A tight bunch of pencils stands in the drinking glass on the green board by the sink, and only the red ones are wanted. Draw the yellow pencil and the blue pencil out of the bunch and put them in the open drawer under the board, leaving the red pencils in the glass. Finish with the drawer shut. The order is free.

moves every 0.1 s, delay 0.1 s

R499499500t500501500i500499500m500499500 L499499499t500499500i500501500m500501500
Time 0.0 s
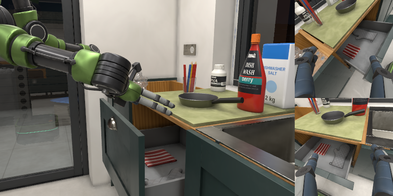C513 R500546427563551559569498428126t500425646i512574647m488574647e397488398 L454546557578557475449535422126t500575645i512426647m488426647e370486517

R496500504497497499500t500509500i500491500m500491500 L499492499t500491500i500509500m500509500
R491501510492493497500t500512500i500488500m500488500 L499480498502500499500t500488500i500512500m500512500
R484503519486486495500t500511499i500489499m500489499 L500463496505499497500t500489500i500511500m500511500
R477504527480480493500t500510499i500490499m500490499 L500448492510498495500t500489500i500511500m500511500
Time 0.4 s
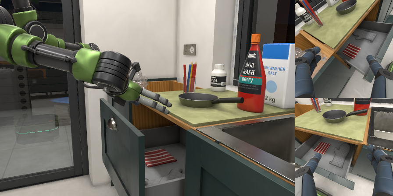C513 R499546429561553559572494431111t500435646i512563647m488563647e397488398 L454543557579557475449536422112t500565646i512436647m488436647e370486516

R472504533475476491500t500511500i500489500m500489500 L503437488514497492500t500489500i500511500m500511500
R469504536473474490500t500512500i500488500m500488500 L508432486518497490500t500489500i500511500m500511500
R467504537472473489500t500512500i500488500m500488500 L516432485518496490500t500489500i500511500m500511500
R467504537472472489500t500512500i500488500m500488500 L526434486517496491500t500489500i500511500m500511500
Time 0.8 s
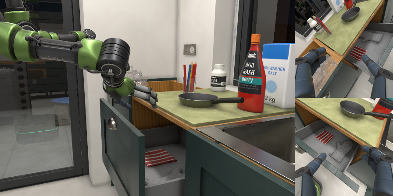C513 R490548440552563558585471455084t500449645i512550647m488550647e393488398 L455524554583554486455551427086t500552646i512449647m488449647e364487508

R468504536473472488500t500512500i500488500m500488500 L537440490512494493500t500489500i500511500m500511500
R468506535474473488500t500505500i500496500m500496500 L546447495507492494500t500489500i500511500m500511500
R472511530477476489500t500516498i500488499m500488499 L554453500501488496500t500489500i500512500m500512500
R477518524482481491500t500503500i500498500m500498500 L559459503496485497500t500488500i500512500m500512500
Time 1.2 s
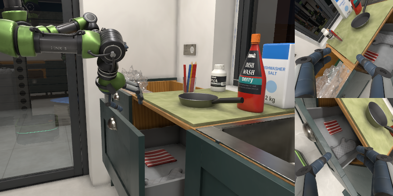C513 R480550451544574551588453493061t500460645i512539647m488539647e390487395 L467506551587549499464563432059t500539646i512462647m488462647e363488505

R484527515488487494500t500514497i500488498m500488498 L562461506491482498500t500488500i500512500m500512500
R490535508t500496501i500501501m500501501 L563463508488481498500t500495499i500504499m500504499
R495542503497496499500 L563462509485480499500t500484495i500513497m500513497
R498544500i500505501m500505501 L563462509484481499500t500495499i500503499m500503499
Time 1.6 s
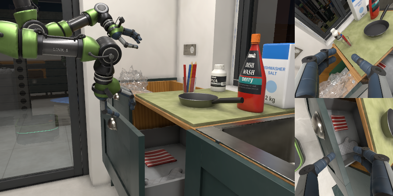C513 R475559456542578547584447512047t500468645i512532646m488532646e391487393 L486494554587548511479557421036t500527645i512474646m488474646e374486512

R498542499i500502500m500502500 L562460509483481499500t500487496i500510498m500510498
R499535499 L562460509482481499500t500503502i500499501m500499501
R499525499 L561458508482481500500t500505502i500498501m500498501
L560457507481481500500
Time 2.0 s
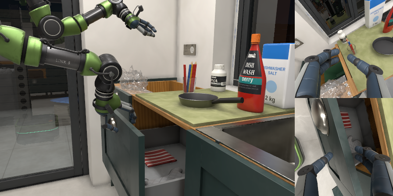C513 R475572456541578547584447513054t500464646i512535647m488535647e395488395 L507482557584551521497541409021t500518644i512480645m488480645e390480519

L560456506481482500500
L560455506481482499500
L559455506481481499500
L557455505481481500500
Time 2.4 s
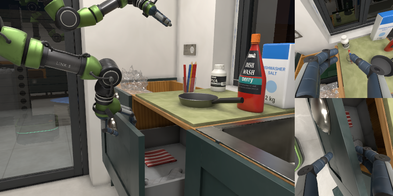C513 R475574456541578547584447513054t500463646i512535647m488535647e396488396 L526469559579556526516522404029t500523645i512478646m488478646e406470525

L551458504482483500500
L543463502484485500500
L529473502489489499500
L516484500
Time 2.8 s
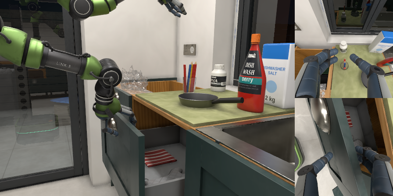C513 R475574456541578547584447513054t500463646i512535647m488535647e396488396 L542457560573562528534503406029t500523645i512478646m488478646e421457529

hold
hold
L499498500500500500500
R499500500
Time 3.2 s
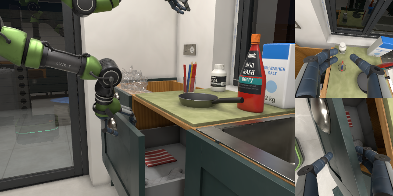C513 R475574456541578547584447513054t500463646i512535647m488535647e396488396 L545454560573562529537500407029t500523645i512478646m488478646e425454529

L499499500
hold
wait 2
L497499499
R498498499
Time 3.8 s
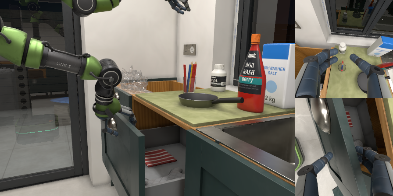C513 R475574456541578547584447513054t500463646i512535647m488535647e396488396 L545454561573562529537500407029t500523645i512478646m488478646e425453529

L497499499
R499499499
hold
hold
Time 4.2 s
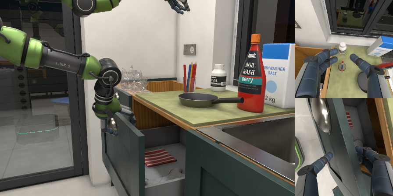C513 R475574456541578547584447513054t500463646i512535647m488535647e395488395 L545454560573562529537500407029t500523645i512478646m488478646e425454529

hold
R495499499
R491499497
R483500494
R477500491
R470500488
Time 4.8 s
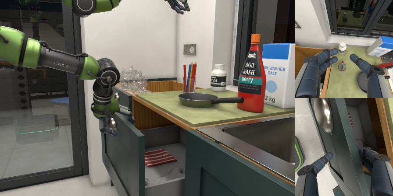C513 R473574455541578547584447513054t500463646i512535647m488535647e394488395 L545454561573562529537500407029t500523645i512478646m488478646e425454529

R463500485
R456500481m500495500
R452500480i500496500m500493500
R452500480i500495499m500492499
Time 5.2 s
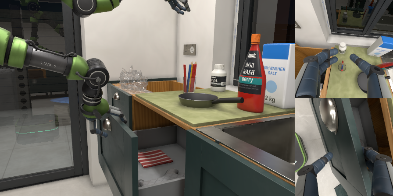C513 R464574452541578547584448514059t500463646i512539647m488541647e386486390 L545454561572563529537500407029t500523645i512478646m488478646e425454529

R454501481i500495499m500491499
R460501483i500495499m500491499
R467501486i500495499
R478501491m500492500
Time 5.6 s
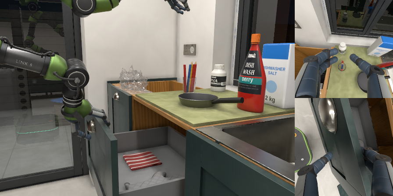C513 R451574447541578547584447514056t500463646i512536647m488537646e375483383 L544454560573562529537500407029t500523645i512478646m488478646e425454529

R487501495
hold
hold
hold
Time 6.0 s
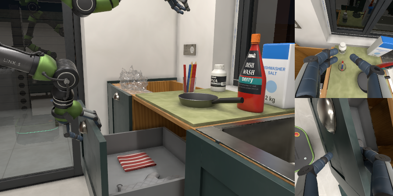C513 R445574445541578547584447514053t500463646i512534646m488534646e371482380 L545454560573562529537500407029t500523645i512478646m488478646e425454529

R499489499t500504500i500499500m500497500
R501477500501501501500t500512500i500500501m500499500
R502462501502503501500t500512500m500500501
R502452501503505502500t500513500m500501500
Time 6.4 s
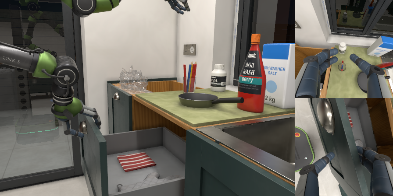C513 R446571445541578547584448513046t500470646i512534647m488533647e371482380 L545454560573562529537500407029t500523645i512478646m488478646e425454529

R497447501506510505500t500507500i500499500m500499500
R492446500509515508500t500508497i500491498m500491498
R485448498513521511500t500504500i500496500m500496500
R481449497515525513500t500504500i500490500m500490500
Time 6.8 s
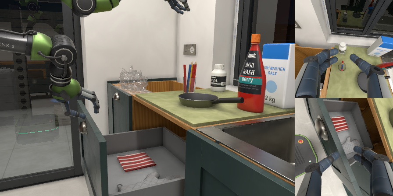C513 R445554445542577547588452500031t500482644i512530646m488530646e365479378 L545454560573562529537500407029t500523645i512478646m488478646e425454529

R478450497516527515500i500489501m500489501
R476451497517528516500i500488500m500488500
R476451497517528516500t500506498i500496499m500496499
R476451497518528517500t500518492i500488495m500488495
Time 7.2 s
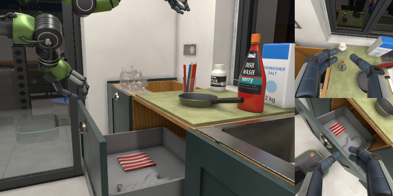C513 R438539444544576548589469467017t500484645i512519647m488518647e354474376 L545454560573562529537500407029t500523645i512478646m488478646e425454529

R477451497517527517500t500502499i500497499m500497499
R479453497517526517500t500506497i500491498m500491498
R481459497514522515500t500489505i500502503m500502503
R485467497512518512500t500498501i500500501m500500501
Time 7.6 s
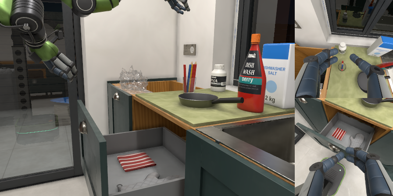C513 R431524443544576548579493439001t500493642i512511644m488511644e342465376 L545454560573562529537500407029t500523645i512478646m488478646e425453529

R490479499508512508500t500492503i500503502m500503502
R495489499m500502501
hold
Rt500498501
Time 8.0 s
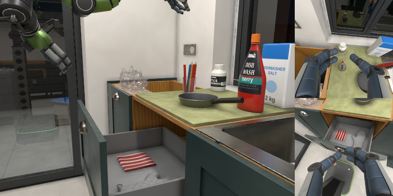C513 R428517443544575549570505429011t500485645i512514646m488514646e335460379 L545454561573562529537500407029t500523645i512478646m488478646e425453529

hold
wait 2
R499502500 L498501500
R499507500e501508499 L499506500e500507501
R499513500e501515499 L499513500e500513501
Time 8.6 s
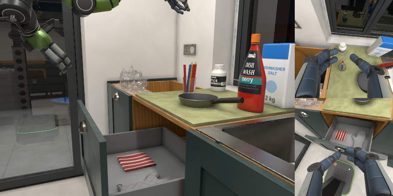C513 R429517443544575549570506429013t500484646i512514647m488514647e335460379 L545454561573562529537500407029t500523645i512478646m488478646e425454529

R499520499e500522500 L499520499e501521500
R499526499e500526500 L499525499e500525500
R499532499e501529500 L499531499e499529500
R499535500e501530500 L499534499e499530500
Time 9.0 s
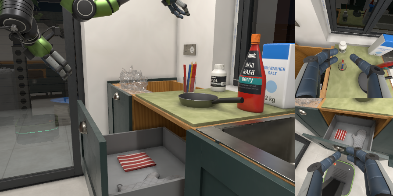C513 R428524443544575549570505429013t500484646i512514647m488514647e335465379 L545461561572562529537500407029t500523645i512478646m488478646e425459529

R499533500e501530500 L499532499e499530500
R499530500e501530500 L499529499e500529500
R499528499e500529500 L499528499e500529500
R499527499e500529500 L499526499e501528501
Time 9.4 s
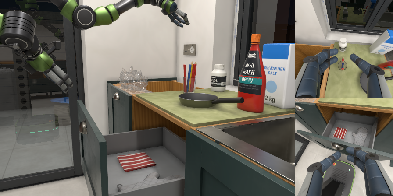C513 R428534443544575549570506429013t500484646i512514647m488514647e335474379 L545471560573562529537500407029t500523645i512478646m488478646e424468529

R499528499e500529500 L499527500e500528501
R499527500e500529500 L499526500e501528501
R499528500e501530500 L499528500e500528501
R499529500e501530500 L499528499e500529500
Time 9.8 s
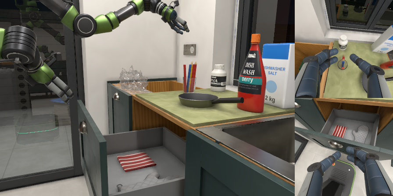C513 R428543443544575549570506429013t500484646i512514647m488514647e335483379 L545480561573562529537500407029t500523645i512478646m488478646e424477529

R499530499e501530500 L499529499e500529500
R499528499e500530500 L499528499e500529500
R499529499e501530500 L499529499e500529500
R499529500e501530500 L499528500e500529500
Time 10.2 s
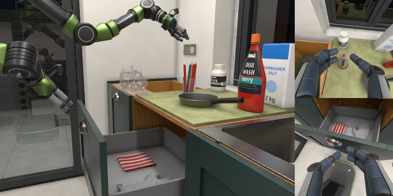C513 R428552443544575549570506429013t500484646i512514647m488514647e335492379 L545489560573562529537500407029t500523645i512478646m488478646e424486529

R499529500e501530500 L498527500e500528501
R500528500e501530500 L498527500e500528501
R500527499e500529500 L499526499e500528500
R499528499e500529501 L499528499e500528500
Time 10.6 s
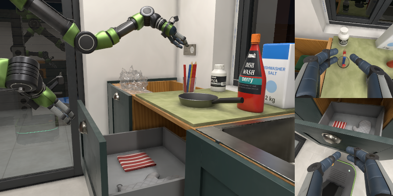C513 R428561443544575549570506429013t500484646i512514647m488514647e335502379 L545498561573562529537500407029t500523645i512478646m488478646e424496529

R499527499e500529500 L499527499e501528500
R499526500e500529500 L499525499e501528501
R499521500e500528499 L499521499e502526501
R499516500e500522500 L499515500e502519501
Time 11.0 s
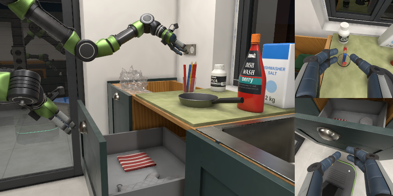C513 R428570443544575549570505429013t500484646i512514647m488514647e335510379 L545507560573562529537500407029t500523645i512478646m488478646e424505529

hold
hold
hold
L499501499
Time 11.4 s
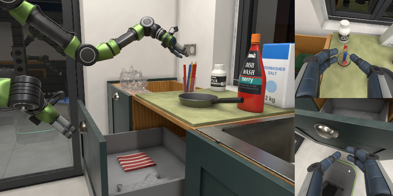C513 R428573443544575549570506429013t500484646i512514647m488514647e335516379 L545510561573562529537500407029t500523645i512478646m488478646e425509529

hold
hold
hold
L500503499501500497500
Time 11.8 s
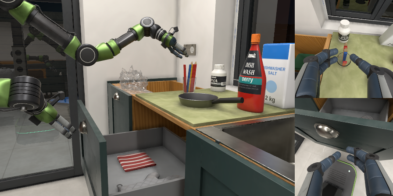C513 R428573443544575549570506429013t500484646i512514647m488514647e335516378 L545510561573562529537500407029t500523645i512478646m488478646e425509529

L501507500503500493500
L503512500505501488500
L505515500506501484500
L506519500507501481500
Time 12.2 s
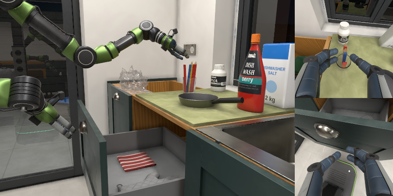C513 R428573443544575549570506429013t500484646i512514647m488514647e335516378 L546512561577556530537500407029t500523645i512478646m488478646e423512528

L507520500508500480500
L507523500508500479500
L508525501508500479500
L507528502508500480500
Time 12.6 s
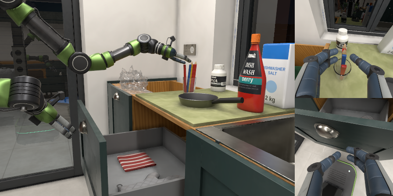C513 R428573443544575549570506429013t500484646i512514647m488514647e335516378 L548519561587536533536500407029t500523645i512478646m488478646e417519526

L507529503508500481500
L506527503507500484500
L505523503505499487500
L503515502
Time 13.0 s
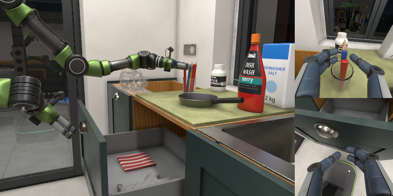C513 R428573443544575549570506429013t500484646i512514647m488514647e335516378 L551527561592515535535500407029t500524645i512478646m488478646e414521524

hold
R499500499
L499500499
hold
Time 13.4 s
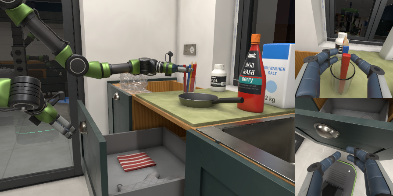C513 R428573443544575549570505429013t500484646i512514647m488514647e335516378 L552530562593510536536499407029t500524645i512478646m488478646e414521524

hold
L499499499t500496500i500503500m500503500
L499498499i500504500m500504500
Lt500495500
Lt500495500i500504500m500504500
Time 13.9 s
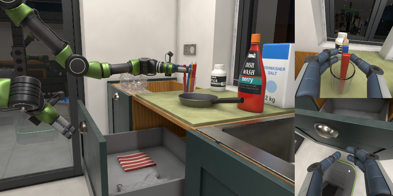C513 R428573443544575549570506429013t500484646i512514647m488514647e335516379 L552530562593510536536499407024t500521645i512480646m488480646e414521524

L499498499t500495500i500504500m500504500
Lt500495500i500504500m500504500
Lt500495500i500504500m500504500
Lt500495500i500504500m500504500
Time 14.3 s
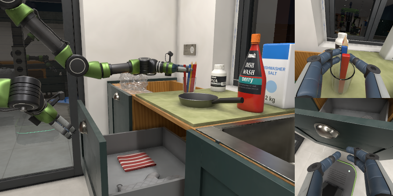C513 R428573443544575549570506429013t500484646i512514647m488514647e335516379 L552530562593510536536499407014t500515645i512484646m488484646e414521524

Lt500499500i500499500m500499500
L499497500t500497498i500502499m500502499
L500489500t500494497i500505498m500505498
L500480500t500492497i500507498m500507498
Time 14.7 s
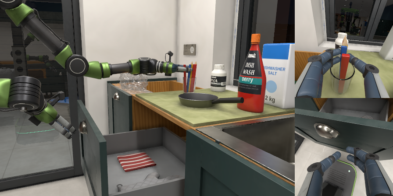C513 R428573443544575549570506429013t500484646i512514647m488514647e335516379 L552529562593510536536499407012t500513646i512484647m488485646e414521524

L501467500t500493497
L502459500t500493497
L502458501
L502463500
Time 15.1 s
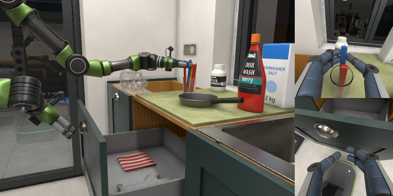C513 R428573443544575549570506429013t500484646i512514647m488514647e335516379 L552522562593510536536499407010t500512645i512485646m488485646e415521524

L500475500
hold
hold
hold
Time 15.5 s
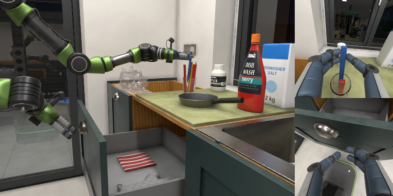C513 R428573443544575549570506429013t500484646i512514647m488514647e335516379 L553512562593510536536499407010t500512645i512485646m488485646e416519525

hold
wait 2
L501485500
L502469501
L504448501
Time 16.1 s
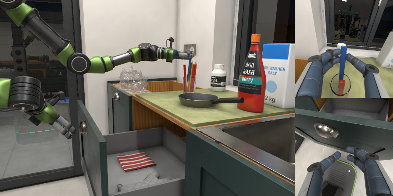C513 R428573443544575549570506429013t500484646i512514647m488514647e335516379 L553512562593510536536499407010t500512645i512485646m488485646e416519525

L504438500
L500441492500500501500
L495453480499501503500
L486475463498502506500
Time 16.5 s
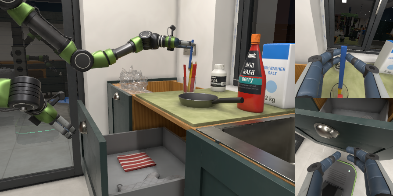C513 R428573443544575549570506429013t500484646i512514647m488514647e335516379 L555495562593510536536499407010t500512645i512485646m488485646e420515526

L478494450498502509500
L468512444498501512500
L460521445499501514500
L454527450500500515500t500494498i500507497m500507497
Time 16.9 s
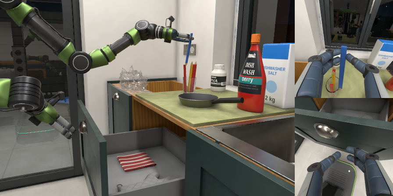C513 R428573443544575549570506429013t500484646i512514647m488514647e335516379 L549491549592519534534501406010t500512645i512485646m488485646e419519521

L451530454501500516500
L449533458501500517500
L448535462501500518500
L447538464502499519500
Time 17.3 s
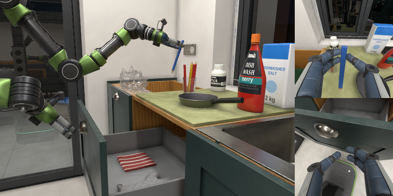C513 R428573443544575549570506429013t500484646i512514647m488514647e335516379 L534500534588533534534507406010t500513645i512486646m488486646e410527514

L448541466502499519500
L449544466502499519500
L451546467502499519500
L453549468502499519500
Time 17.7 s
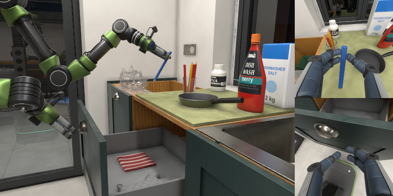C513 R428573443544575549570506429013t500484646i512514647m488514647e335516379 L518513523579549535532515407010t500513645i512486646m488486646e400534508

L456551470502499519500
L459554471501499519500
L463555473501499518500
L468552476501499516500
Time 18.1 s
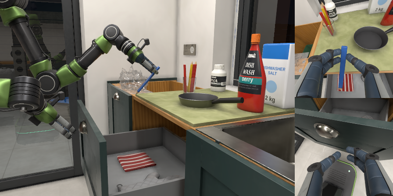C513 R428573442544575549570506429013t500484646i512514647m488514647e335516379 L504529514568563538529524407010t500513645i512486646m488486646e390538503

L475545480501500513500
L484530487500500509500
L491516493500500505500
hold
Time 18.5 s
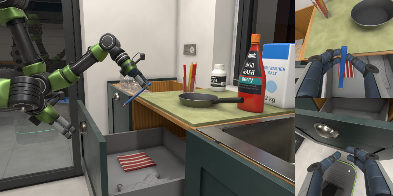C513 R428573442544575549570506429013t500484646i512514647m488514647e335516379 L495544507557572539526529408010t500513645i512486646m488486646e383540500

hold
hold
L499500500
hold
hold
L500500500
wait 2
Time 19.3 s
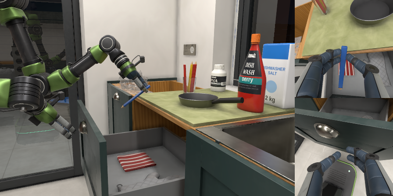C513 R428573442544575549570506429013t500484646i512514647m488514647e335516379 L494546507556574539525530408010t500513645i512486646m488486646e383541500

hold
L495511497500500502500
L491524493500499505500
L485541487501499509500
L482551484501499512500
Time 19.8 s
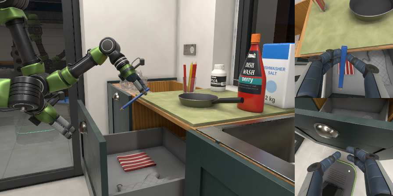C513 R428573442544575549570506429013t500484646i512514647m488514647e335516379 L493550505553575539525530408010t500513645i512486646m488486646e382541500

L482559482502498514500
L484563483501498515500
L489566484501497516500
L493567485501497516500
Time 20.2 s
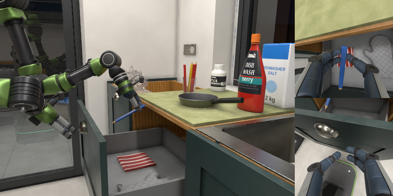C513 R428573442544575549570506429013t500484646i512514647m488514647e335516379 L487569500541581541522535409010t500513645i512486646m488486646e378542499

L497568487501497517500
L499568487500497518500
L502568489499497519500
L503568490498497519500
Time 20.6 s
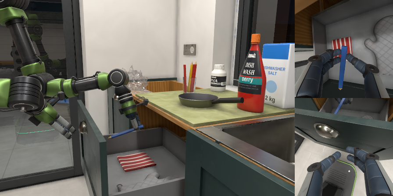C513 R428573442544575549570506429013t500484646i512514647m488514647e335516379 L486590496523587544518540410010t500513645i512486646m488486646e383540497

L504568493497497518500
L504568495497497517500
L503568497496498513500
L501567498495499509500
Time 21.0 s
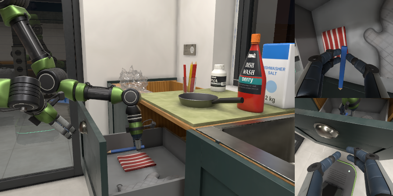C513 R428573442544575549570506429013t500484646i512514647m488514647e335516379 L487612494504590543513542410010t500513645i512486646m488486646e397535496

L498561499495500503500
L495553500496501498500
L494541501497501496500
L494530501498501495500
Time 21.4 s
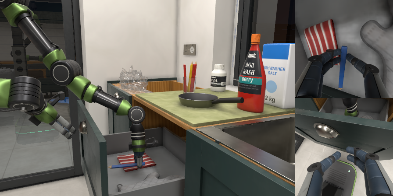C513 R428573442544575549570506429013t500484646i512514647m488514647e335516379 L487631493500592539511538408010t500513645i512486646m488486646e412527495

L496517500
hold
L498503500
hold
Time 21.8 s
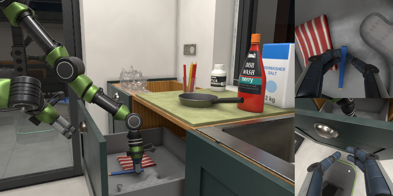C513 R428573442544575549570506429013t500484646i512514647m488514647e335516379 L486637493503593537512537408010t500513645i512486646m488486646e417523495

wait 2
L500499500t500495498i500504499m500504499
Lt500498500i500501500m500501500
L500498500t500501500i500499500m500499500
L499497500t500502500i500498500m500498500
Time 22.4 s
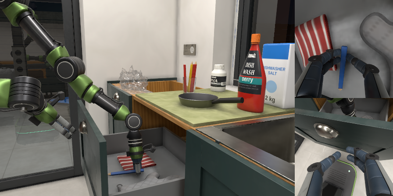C513 R428573442544575549570506429013t500484646i512514647m488514647e335516379 L486637493504593537512537408010t500513645i512486646m488486646e417523495

L499496500t500503500i500497500m500497500
L499493500t500504500i500496500m500496500
L500482500500500502500t500508500i500494500m500494500
L502468500501499504500t500507500
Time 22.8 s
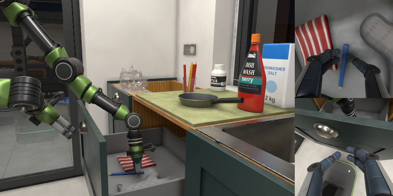C513 R428573442544575549570506429013t500484646i512514647m488514647e335516379 L486637493504593537512537408017t500517646i512483646m488483646e415525495

L502451500503499504500t500505500
L501437500504499501500i500498500m500498500
L498429501505500495500
L494425503505501490500
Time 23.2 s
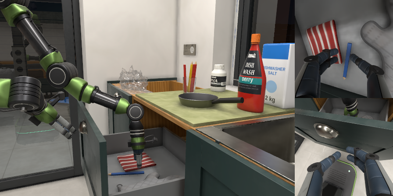C513 R428573442544575549570506429013t500484646i512514647m488514647e335516379 L487624493501592539511539408028t500523646i512478646m488478646e407530495

L492425506504502485500
L491425508503503482500
L492425510502503480500
L495425512501503480500
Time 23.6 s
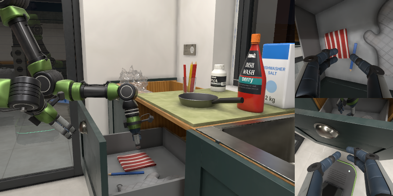C513 R428573442544575549570506429013t500484646i512514647m488514647e335516379 L486601495514590542515540410029t500524646i512477646m488477646e390538496

L498426513501503481500
L501426514500503481500
L506428516500503482500
L510430517500503483500
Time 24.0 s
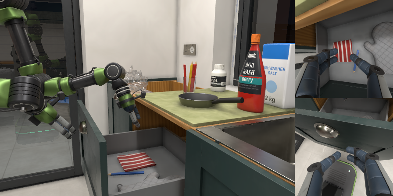C513 R428573442544575549570506429013t500484646i512514647m488514647e335516379 L486578498534585541520537409029t500524646i512477646m488477646e379541498

L513437517500502485500
L513448515499501488500
L510466510499501492500
L505481506
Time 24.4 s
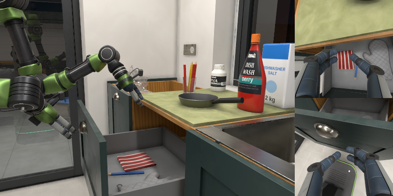C513 R428573442544575549570506429013t500484646i512514647m488514647e335516379 L489557503549578540524532408029t500524646i512477646m488477646e379542499

L502493502
hold
hold
hold
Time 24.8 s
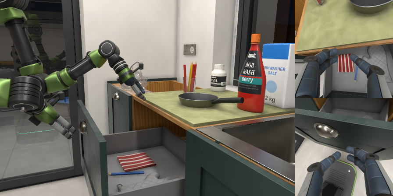C513 R428573442544575549570506429013t500484646i512514647m488514647e335516379 L491553505552576539524530408029t500524646i512477646m488477646e380541500

L506494507500499499500
L514488514499499497500
L525480525498498495500
L533475533496498494500
L538471538496498493500
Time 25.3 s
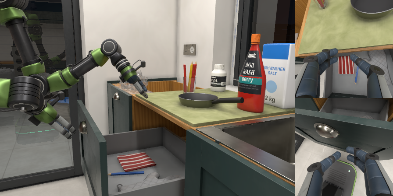C513 R428573442544575549570506429013t500484646i512514647m488514647e335516379 L495550508553575539526529408029t500524646i512477646m488477646e383541501

L541468542495498493500
L542467543496498492500
L542466543495498492500
L541466543496498492500
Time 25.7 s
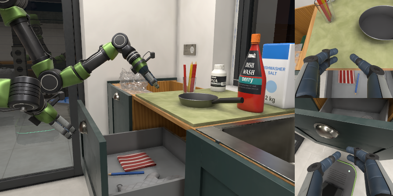C513 R428573442544575549570506429013t500484646i512514647m488514647e335516379 L508541520557573536530522407029t500524646i512477646m488477646e395536505

L541465544495498492500
L540464544495498491500
L540464544495499491500
L539464544496499491500
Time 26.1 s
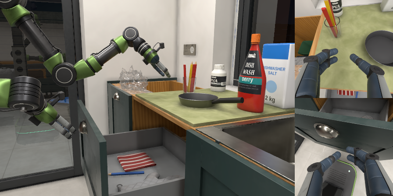C513 R428573443544575549570506429013t500484646i512514647m488514647e335516379 L521530534563570534533515407029t500524646i512477646m488477646e407529513

L539464544496498492500
L538464543496498492500
L536466542495498492500
L531470536496499493500
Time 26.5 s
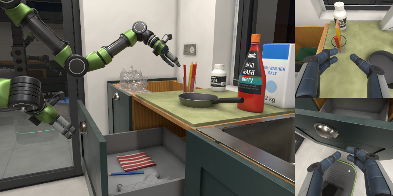C513 R428573443544575549570506429013t500484646i512514647m488514647e335516379 L534519548568566531536507407029t500524646i512477646m488477646e417520521

L525475529497499494500
L515483518
L507490509
hold
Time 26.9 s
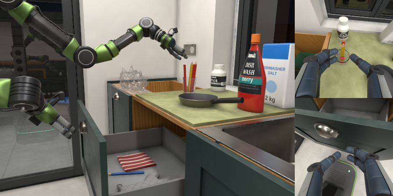C513 R428573443544575549570506429013t500484646i512514647m488514647e335516379 L544511558572563530537501407029t500524646i512477646m488477646e424511527

L500498500
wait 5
L499498499
hold
hold
L501502500501500496500
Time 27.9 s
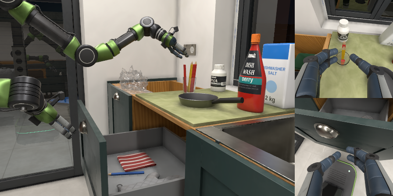C513 R428573443544575549570506429013t500484646i512514647m488514647e335516379 L544510558572562530537501407029t500524646i512477646m488477646e425510528

L503506501502500493500
L506512503504500488500
L508516504506500484500
L510519505507500481500
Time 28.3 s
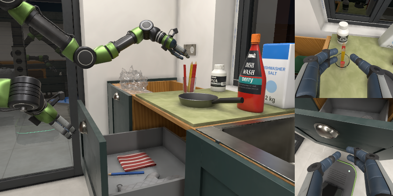C513 R428573443544575549570506429013t500484646i512514647m488514647e335516379 L546512559577556531537500407029t500524646i512477646m488477646e423512527

L511520506508500480500
L511522506508500479500
L511524506508500479500
L510527505508500480500
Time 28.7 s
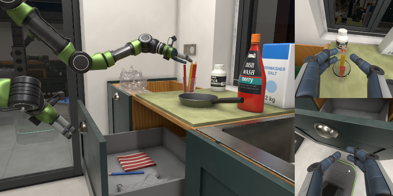C513 R428573443544575549570506429013t500484646i512514647m488514647e335516379 L550518561587536534537499407029t500524646i512477646m488477646e418518525

L509528505508499482500
L507527504507499485500
L505523503505499488500
L502515502503499492500
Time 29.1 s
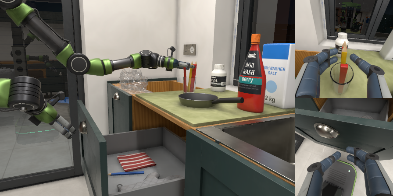C513 R428573443544575549570506429013t500484646i512514647m488514647e335516379 L554527562592516537537499407029t500524646i512477646m488477646e416520525

L500507501502500495500
L499502500501500498500
hold
hold
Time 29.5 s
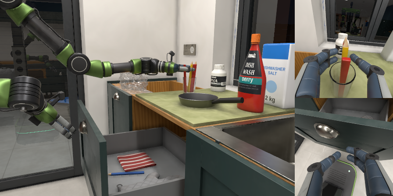C513 R428573443544575549570506429013t500484646i512514647m488514647e335516379 L554529563592510537537499407029t500524646i512477646m488477646e416520525

L500500499t500495500i500504500m500503500
Lm500504500
L500500499t500495500i500504500m500504500
Lt500495500i500504500m500504500
Lt500495500i500504500m500504500
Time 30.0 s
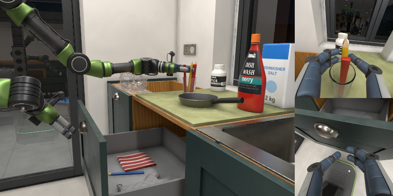C513 R428573443544575549570506429013t500484646i512514647m488514647e335516379 L554530563592510537537499407021t500519646i512481646m488481646e417519525

Lt500495500i500504500m500504500
Lt500495500i500504500m500504500
Lt500495500i500504500m500504500
Lt500499499i500501500m500499500
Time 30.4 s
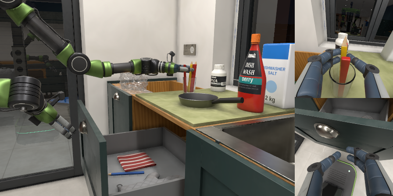C513 R428573443544575549570506429013t500484646i512514647m488514647e335516379 L554530563592510537537499407012t500514646i512485647m488485646e417519525

L499497500t500496498i500503499m500502499
L500489500t500493497i500505498m500505498
L500479500t500491496i500507497m500507497
L501467500
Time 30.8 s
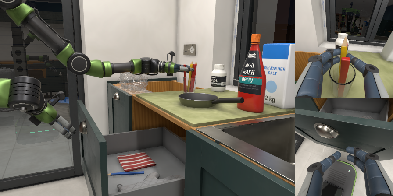C513 R428573443544575549570506429013t500484646i512514647m488514647e335516379 L554529563592510537537499407011t500513645i512485647m488485646e417519525

L502459500m500507498
L502458501
L502463501
L500475501
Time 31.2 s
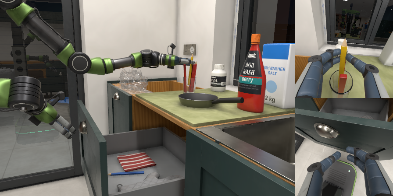C513 R428573443544575549570506429013t500484646i512514647m488514647e335516379 L555518563592510537537499407009t500512645i512485646m488485646e417518525

hold
hold
hold
hold
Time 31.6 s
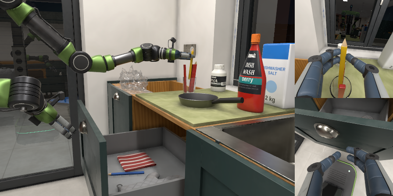C513 R428573443544575549570506429013t500484646i512514647m488514647e335516379 L555512563592510537537499407009t500512645i512485646m488485646e418518526

hold
L501485499
L502469500
L504449501
L503439500
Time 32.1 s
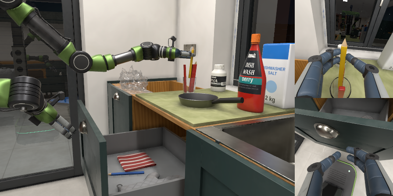C513 R428573443544575549570506429013t500484646i512514647m488514647e335516379 L556509563592510537537499407009t500512645i512485646m488485646e419517526

L501443492499500501500
L497456481499501503500
L490481465497501506500
L483503453497501508500
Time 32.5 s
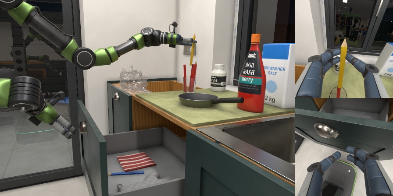C513 R428573443544575549570506429013t500484646i512514647m488514647e335516379 L557492562592511537537499407009t500512645i512485646m488485646e422513526

L474521447497501511500
L468529446497501513500
L462533449498501515500
L458535452499500516500
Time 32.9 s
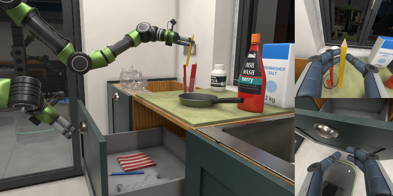C513 R428573442544575549570506429013t500484646i512514647m488514647e335516379 L550496547591522535536500407009t500512645i512485646m488485646e418520519

L455536456500500517500t500493498i500507497m500508497
L453538459500500517500
L452539461500500518500
L452541462500499518500
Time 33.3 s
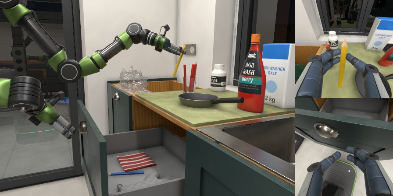C513 R428573443544575549570506429013t500484646i512514647m488514647e335516379 L536508532586538535535506407010t500512645i512486646m488486646e409528512

L452541463500499518500
L452543464501499518500
L453544465501500518500
L454545465501500518500
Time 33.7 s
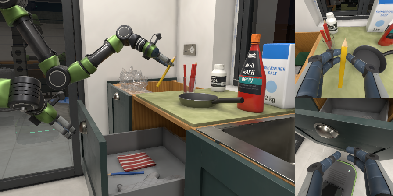C513 R428573442544575549570506429013t500484646i512514647m488514647e335516379 L521521521577553535534513407010t500513646i512486646m488486646e400534506

L456547466500500518500
L457549466500500518500
L459551467500500518500
L460552468500501518500
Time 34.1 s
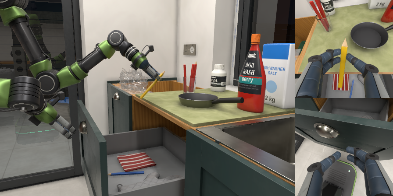C513 R428573442544575549570506429013t500484646i512514647m488514647e335516379 L507536510565567536531520407010t500513646i512486646m488486646e390538502

L463554469500501518500
L466557471499501518500
L471561474499500518500
L476564476499500518500
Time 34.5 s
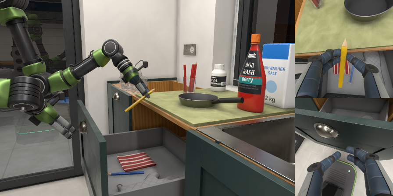C513 R428573442544575549570506429013t500484646i512514647m488514647e335516379 L495554500552578536526526407010t500513646i512486646m488486646e383541499

L482567479499500519500
L487568482499501519500
L491570484498501519500
L494571486498500519500
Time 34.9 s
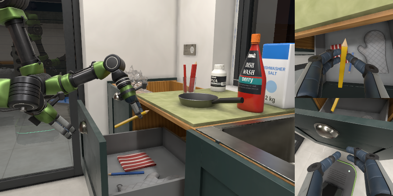C513 R428573442544575549570506429013t500484646i512514647m488514647e335516379 L488574493535587535520530407010t500513646i512486646m488486646e382541498

L497572489497500519500
L501572491497500518500
L503572493496500518500
L504572496495500516500
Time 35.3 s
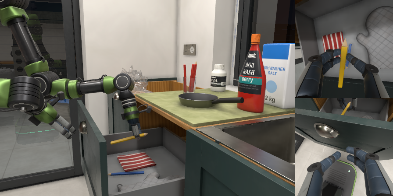C513 R428573442544575549570506429013t500484646i512514647m488514647e335516379 L487597489516593533513531406010t500513646i512486646m488486646e390538497

L503571498494499512500
L501570500494499508500
L498563501495499503500i500505499
L496554501497499498500
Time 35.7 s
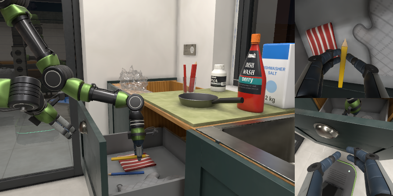C513 R428573442544575549570506429013t500484646i512514647m488514647e335516379 L488620488501596529509529405010t500513646i512486646m488486646e405531496

L494542500498499495500
L495531500499499495500
L496518500
L498509501500500498500
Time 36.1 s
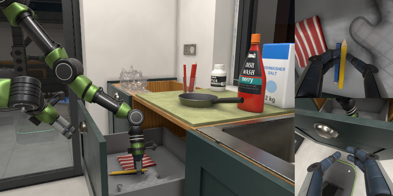C513 R428573442544575549570506429013t500484646i512514647m488514647e335516379 L487636488503596526511526404010t500512646i512485646m488486646e415524496

hold
L499500500500500499500
L499500500i500507498m500507498
hold
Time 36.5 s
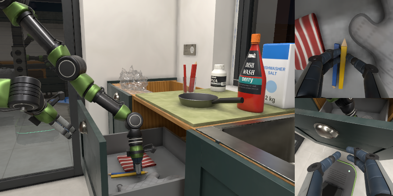C513 R428573442544575549570506429013t500484646i512514647m488514647e335516379 L487638488505596526512525404009t500512645i512485647m488486646e418522496

Lt500494498i500505498m500505498
Lt500498499i500502499m500502499
L499499500t500501500i500499500m500499500
L499498500t500503500i500498500m500498500
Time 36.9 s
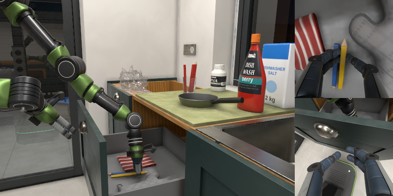C513 R428573442544575549570506429013t500484646i512514647m488514647e335516379 L487638488505596526512525404010t500512645i512485647m488485646e418523496

Lt500504500i500497500m500497500
L499496500t500505500i500496500m500496500
L499493500t500510500i500494500m500494500
L500482500500501503500t500508500m500496500
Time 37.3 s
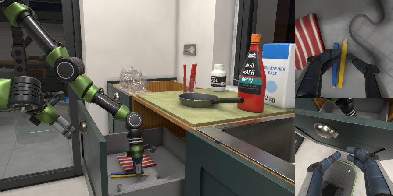C513 R428573442544575549570506429013t500484646i512514647m488514647e335516379 L487638488505596526512525404017t500516645i512482647m488482647e416524496

L501468500501501505500m500497500
L501451500502501505500
L499438501503501502500
L497430501504501497500
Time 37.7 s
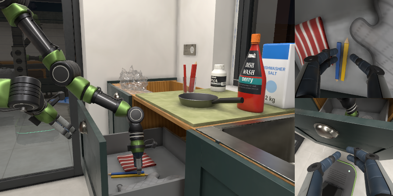C513 R428573442544575549570506429013t500484646i512514647m488514647e335516379 L488630488502596526510526404029t500524645i512477647m488477647e410528496

L494426502505501491500
L493425503505500487500
L493425505505500484500
L495425507504500482500
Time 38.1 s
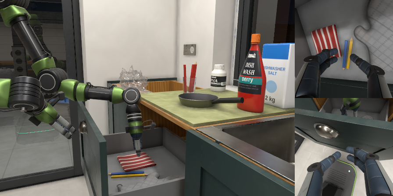C513 R428573442544575549570506429013t500484646i512514647m488514647e335516379 L487608489509595530511529405030t500524645i512477647m488477647e395536496

L498426510504500481500
L501426512503500481500
L505427515502499482500
L509428517502499482500
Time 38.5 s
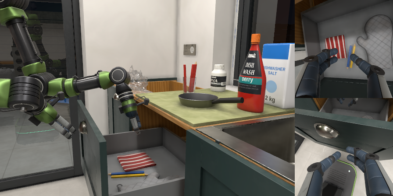C513 R428573442544575549570506429013t500484646i512514647m488514647e335516379 L486584491527590534517530406030t500524645i512477647m488477647e383540497

L513430519501499482500
L516432520500499482500
L517434519498499484500
L513439515495499487500
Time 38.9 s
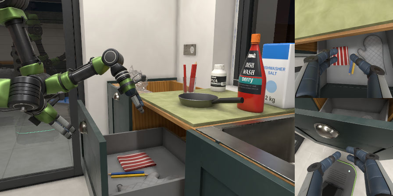C513 R428573442544575549570506429013t500484646i512514647m488514647e335516379 L490562497544583535523527406030t500524645i512477647m488477647e381541499

L508448510493500491500
L503465505
L501480502
L500493500499500499500
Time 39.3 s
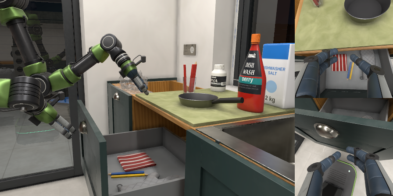C513 R428573442544575549570506429013t500484646i512514647m488514647e335516379 L494545501553579530526518405030t500524645i512477647m488477647e385540500

hold
L499499500
hold
R501500501
R508500504
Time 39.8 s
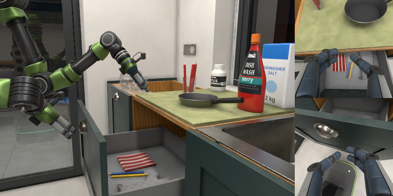C513 R428573442544575549570506429013t500484646i512514647m488514647e335516379 L494543501554579529526517405030t500524645i512477647m488477647e385540500

R516499507500499499500
R524499511
R529499513499499499500
R531499514
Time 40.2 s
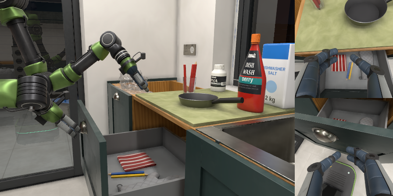C513 R433573445544575550571505430013t500484646i512514647m488514647e339519379 L494543501554579529526517405030t500524645i512477647m488477647e385540500

R532499514
R535499515
R540499517
R545499520i500505502
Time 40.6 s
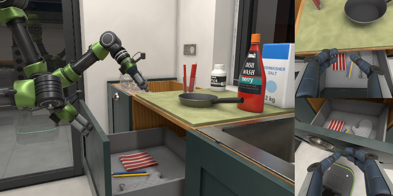C513 R443573448544576549571504430011t500484646i512510645m488514647e349527379 L494543500554579529526517405030t500524645i512477647m488477647e385540500

R547499521i500506502
R548499521500500499500i500507502
R548499521i500507503 L500500500
R548499520i500507503
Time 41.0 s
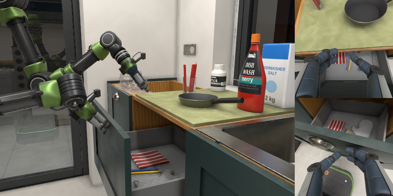C513 R457573455544575549571504430012t500484646i512512645m488514647e363535384 L494543501554579529526517405030t500524645i512477647m488477647e385540500

R548499520i500508503
R548499520500501499500
R548499520i500508503
R549499520i500509503
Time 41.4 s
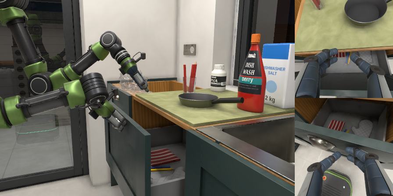C513 R472573461544575549571504429012t500484646i512512646m488514647e378541389 L494543501554579529526517405030t500524645i512477647m488477647e385540500

R548499519
R548499519500500499500i500510503
R547499519
R544499518i500511503
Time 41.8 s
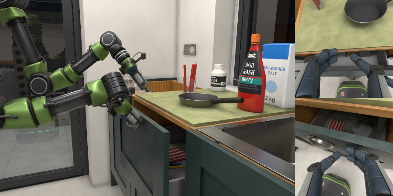C513 R486573466545575548571504429012t500484646i512512646m488514647e393544395 L494543501554579529526517405030t500524645i512477647m488477647e385540500

R540498516
R533498513500501499500i500511503
R526499510
R519499507
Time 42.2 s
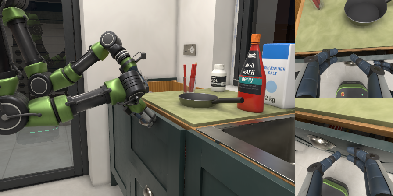C513 R499573471545575548570503429014t500484646i512517647m488514647e405544400 L494543501554579529526517405030t500524645i512477647m488477647e385540500

R512500505i500501500
R507499503i500495499
Ri500495499
hold
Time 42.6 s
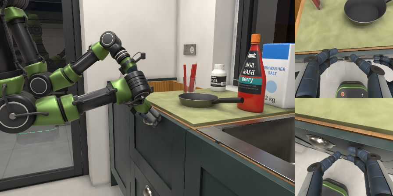C513 R502573472546575548570503428014t500484646i512516647m488514647e409543401 L494543500554579529526517405030t500524645i512477647m488477647e385540500

Ri500499500
hold
hold
R493497499501499499500t500496500i500507502m500505500
R484496495t500492500i500513502m500509500
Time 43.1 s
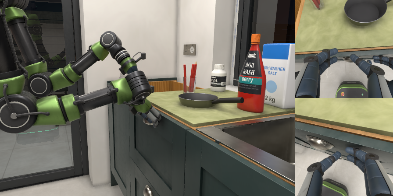C513 R503573472546575548570503428012t500484646i512512645m488514647e410543402 L494543500554579529526517405030t500524645i512477647m488477647e385540500

R471494490i500515502
R460494484i500508500
R452492481500499500500i500501500
R449492479i500498499 L498499500
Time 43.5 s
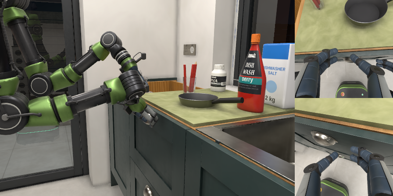C513 R496572470546574549570503429030t500477646i512525647m488522647e403544399 L495543501554579529526517405030t500524645i512477647m488477647e385540500

R449492479501499500500
R452492480
R458493483
R466494486 L500499500
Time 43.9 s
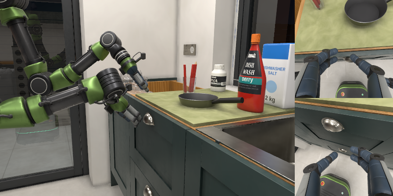C513 R481569464546574549571504429030t500476646i512523646m488523647e388543393 L494543501554579529526517405030t500524645i512477647m488477647e385540500

R478496491
R488498495
hold
hold
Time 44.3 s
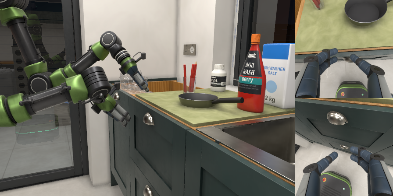C513 R472568460545574550571504430030t500476646i512523646m488523647e380541390 L494543501554579529526517405030t500524645i512477647m488477647e385540500

hold
hold
hold
hold
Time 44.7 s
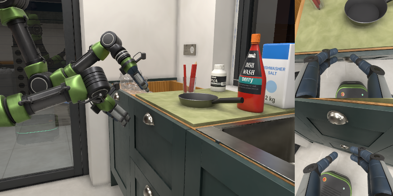C513 R472568460545574550571504430030t500476646i512523646m488523647e379541390 L495543501554579529526517405030t500524645i512477647m488477647e385540500

hold
hold
hold
hold
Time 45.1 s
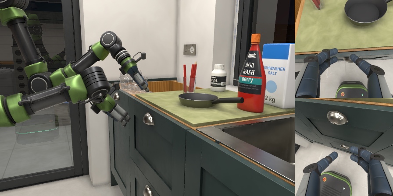C513 R472568460545574550571504430030t500476646i512523646m488523647e379541390 L494543501554579529526517405030t500524645i512477647m488477647e385540500

done
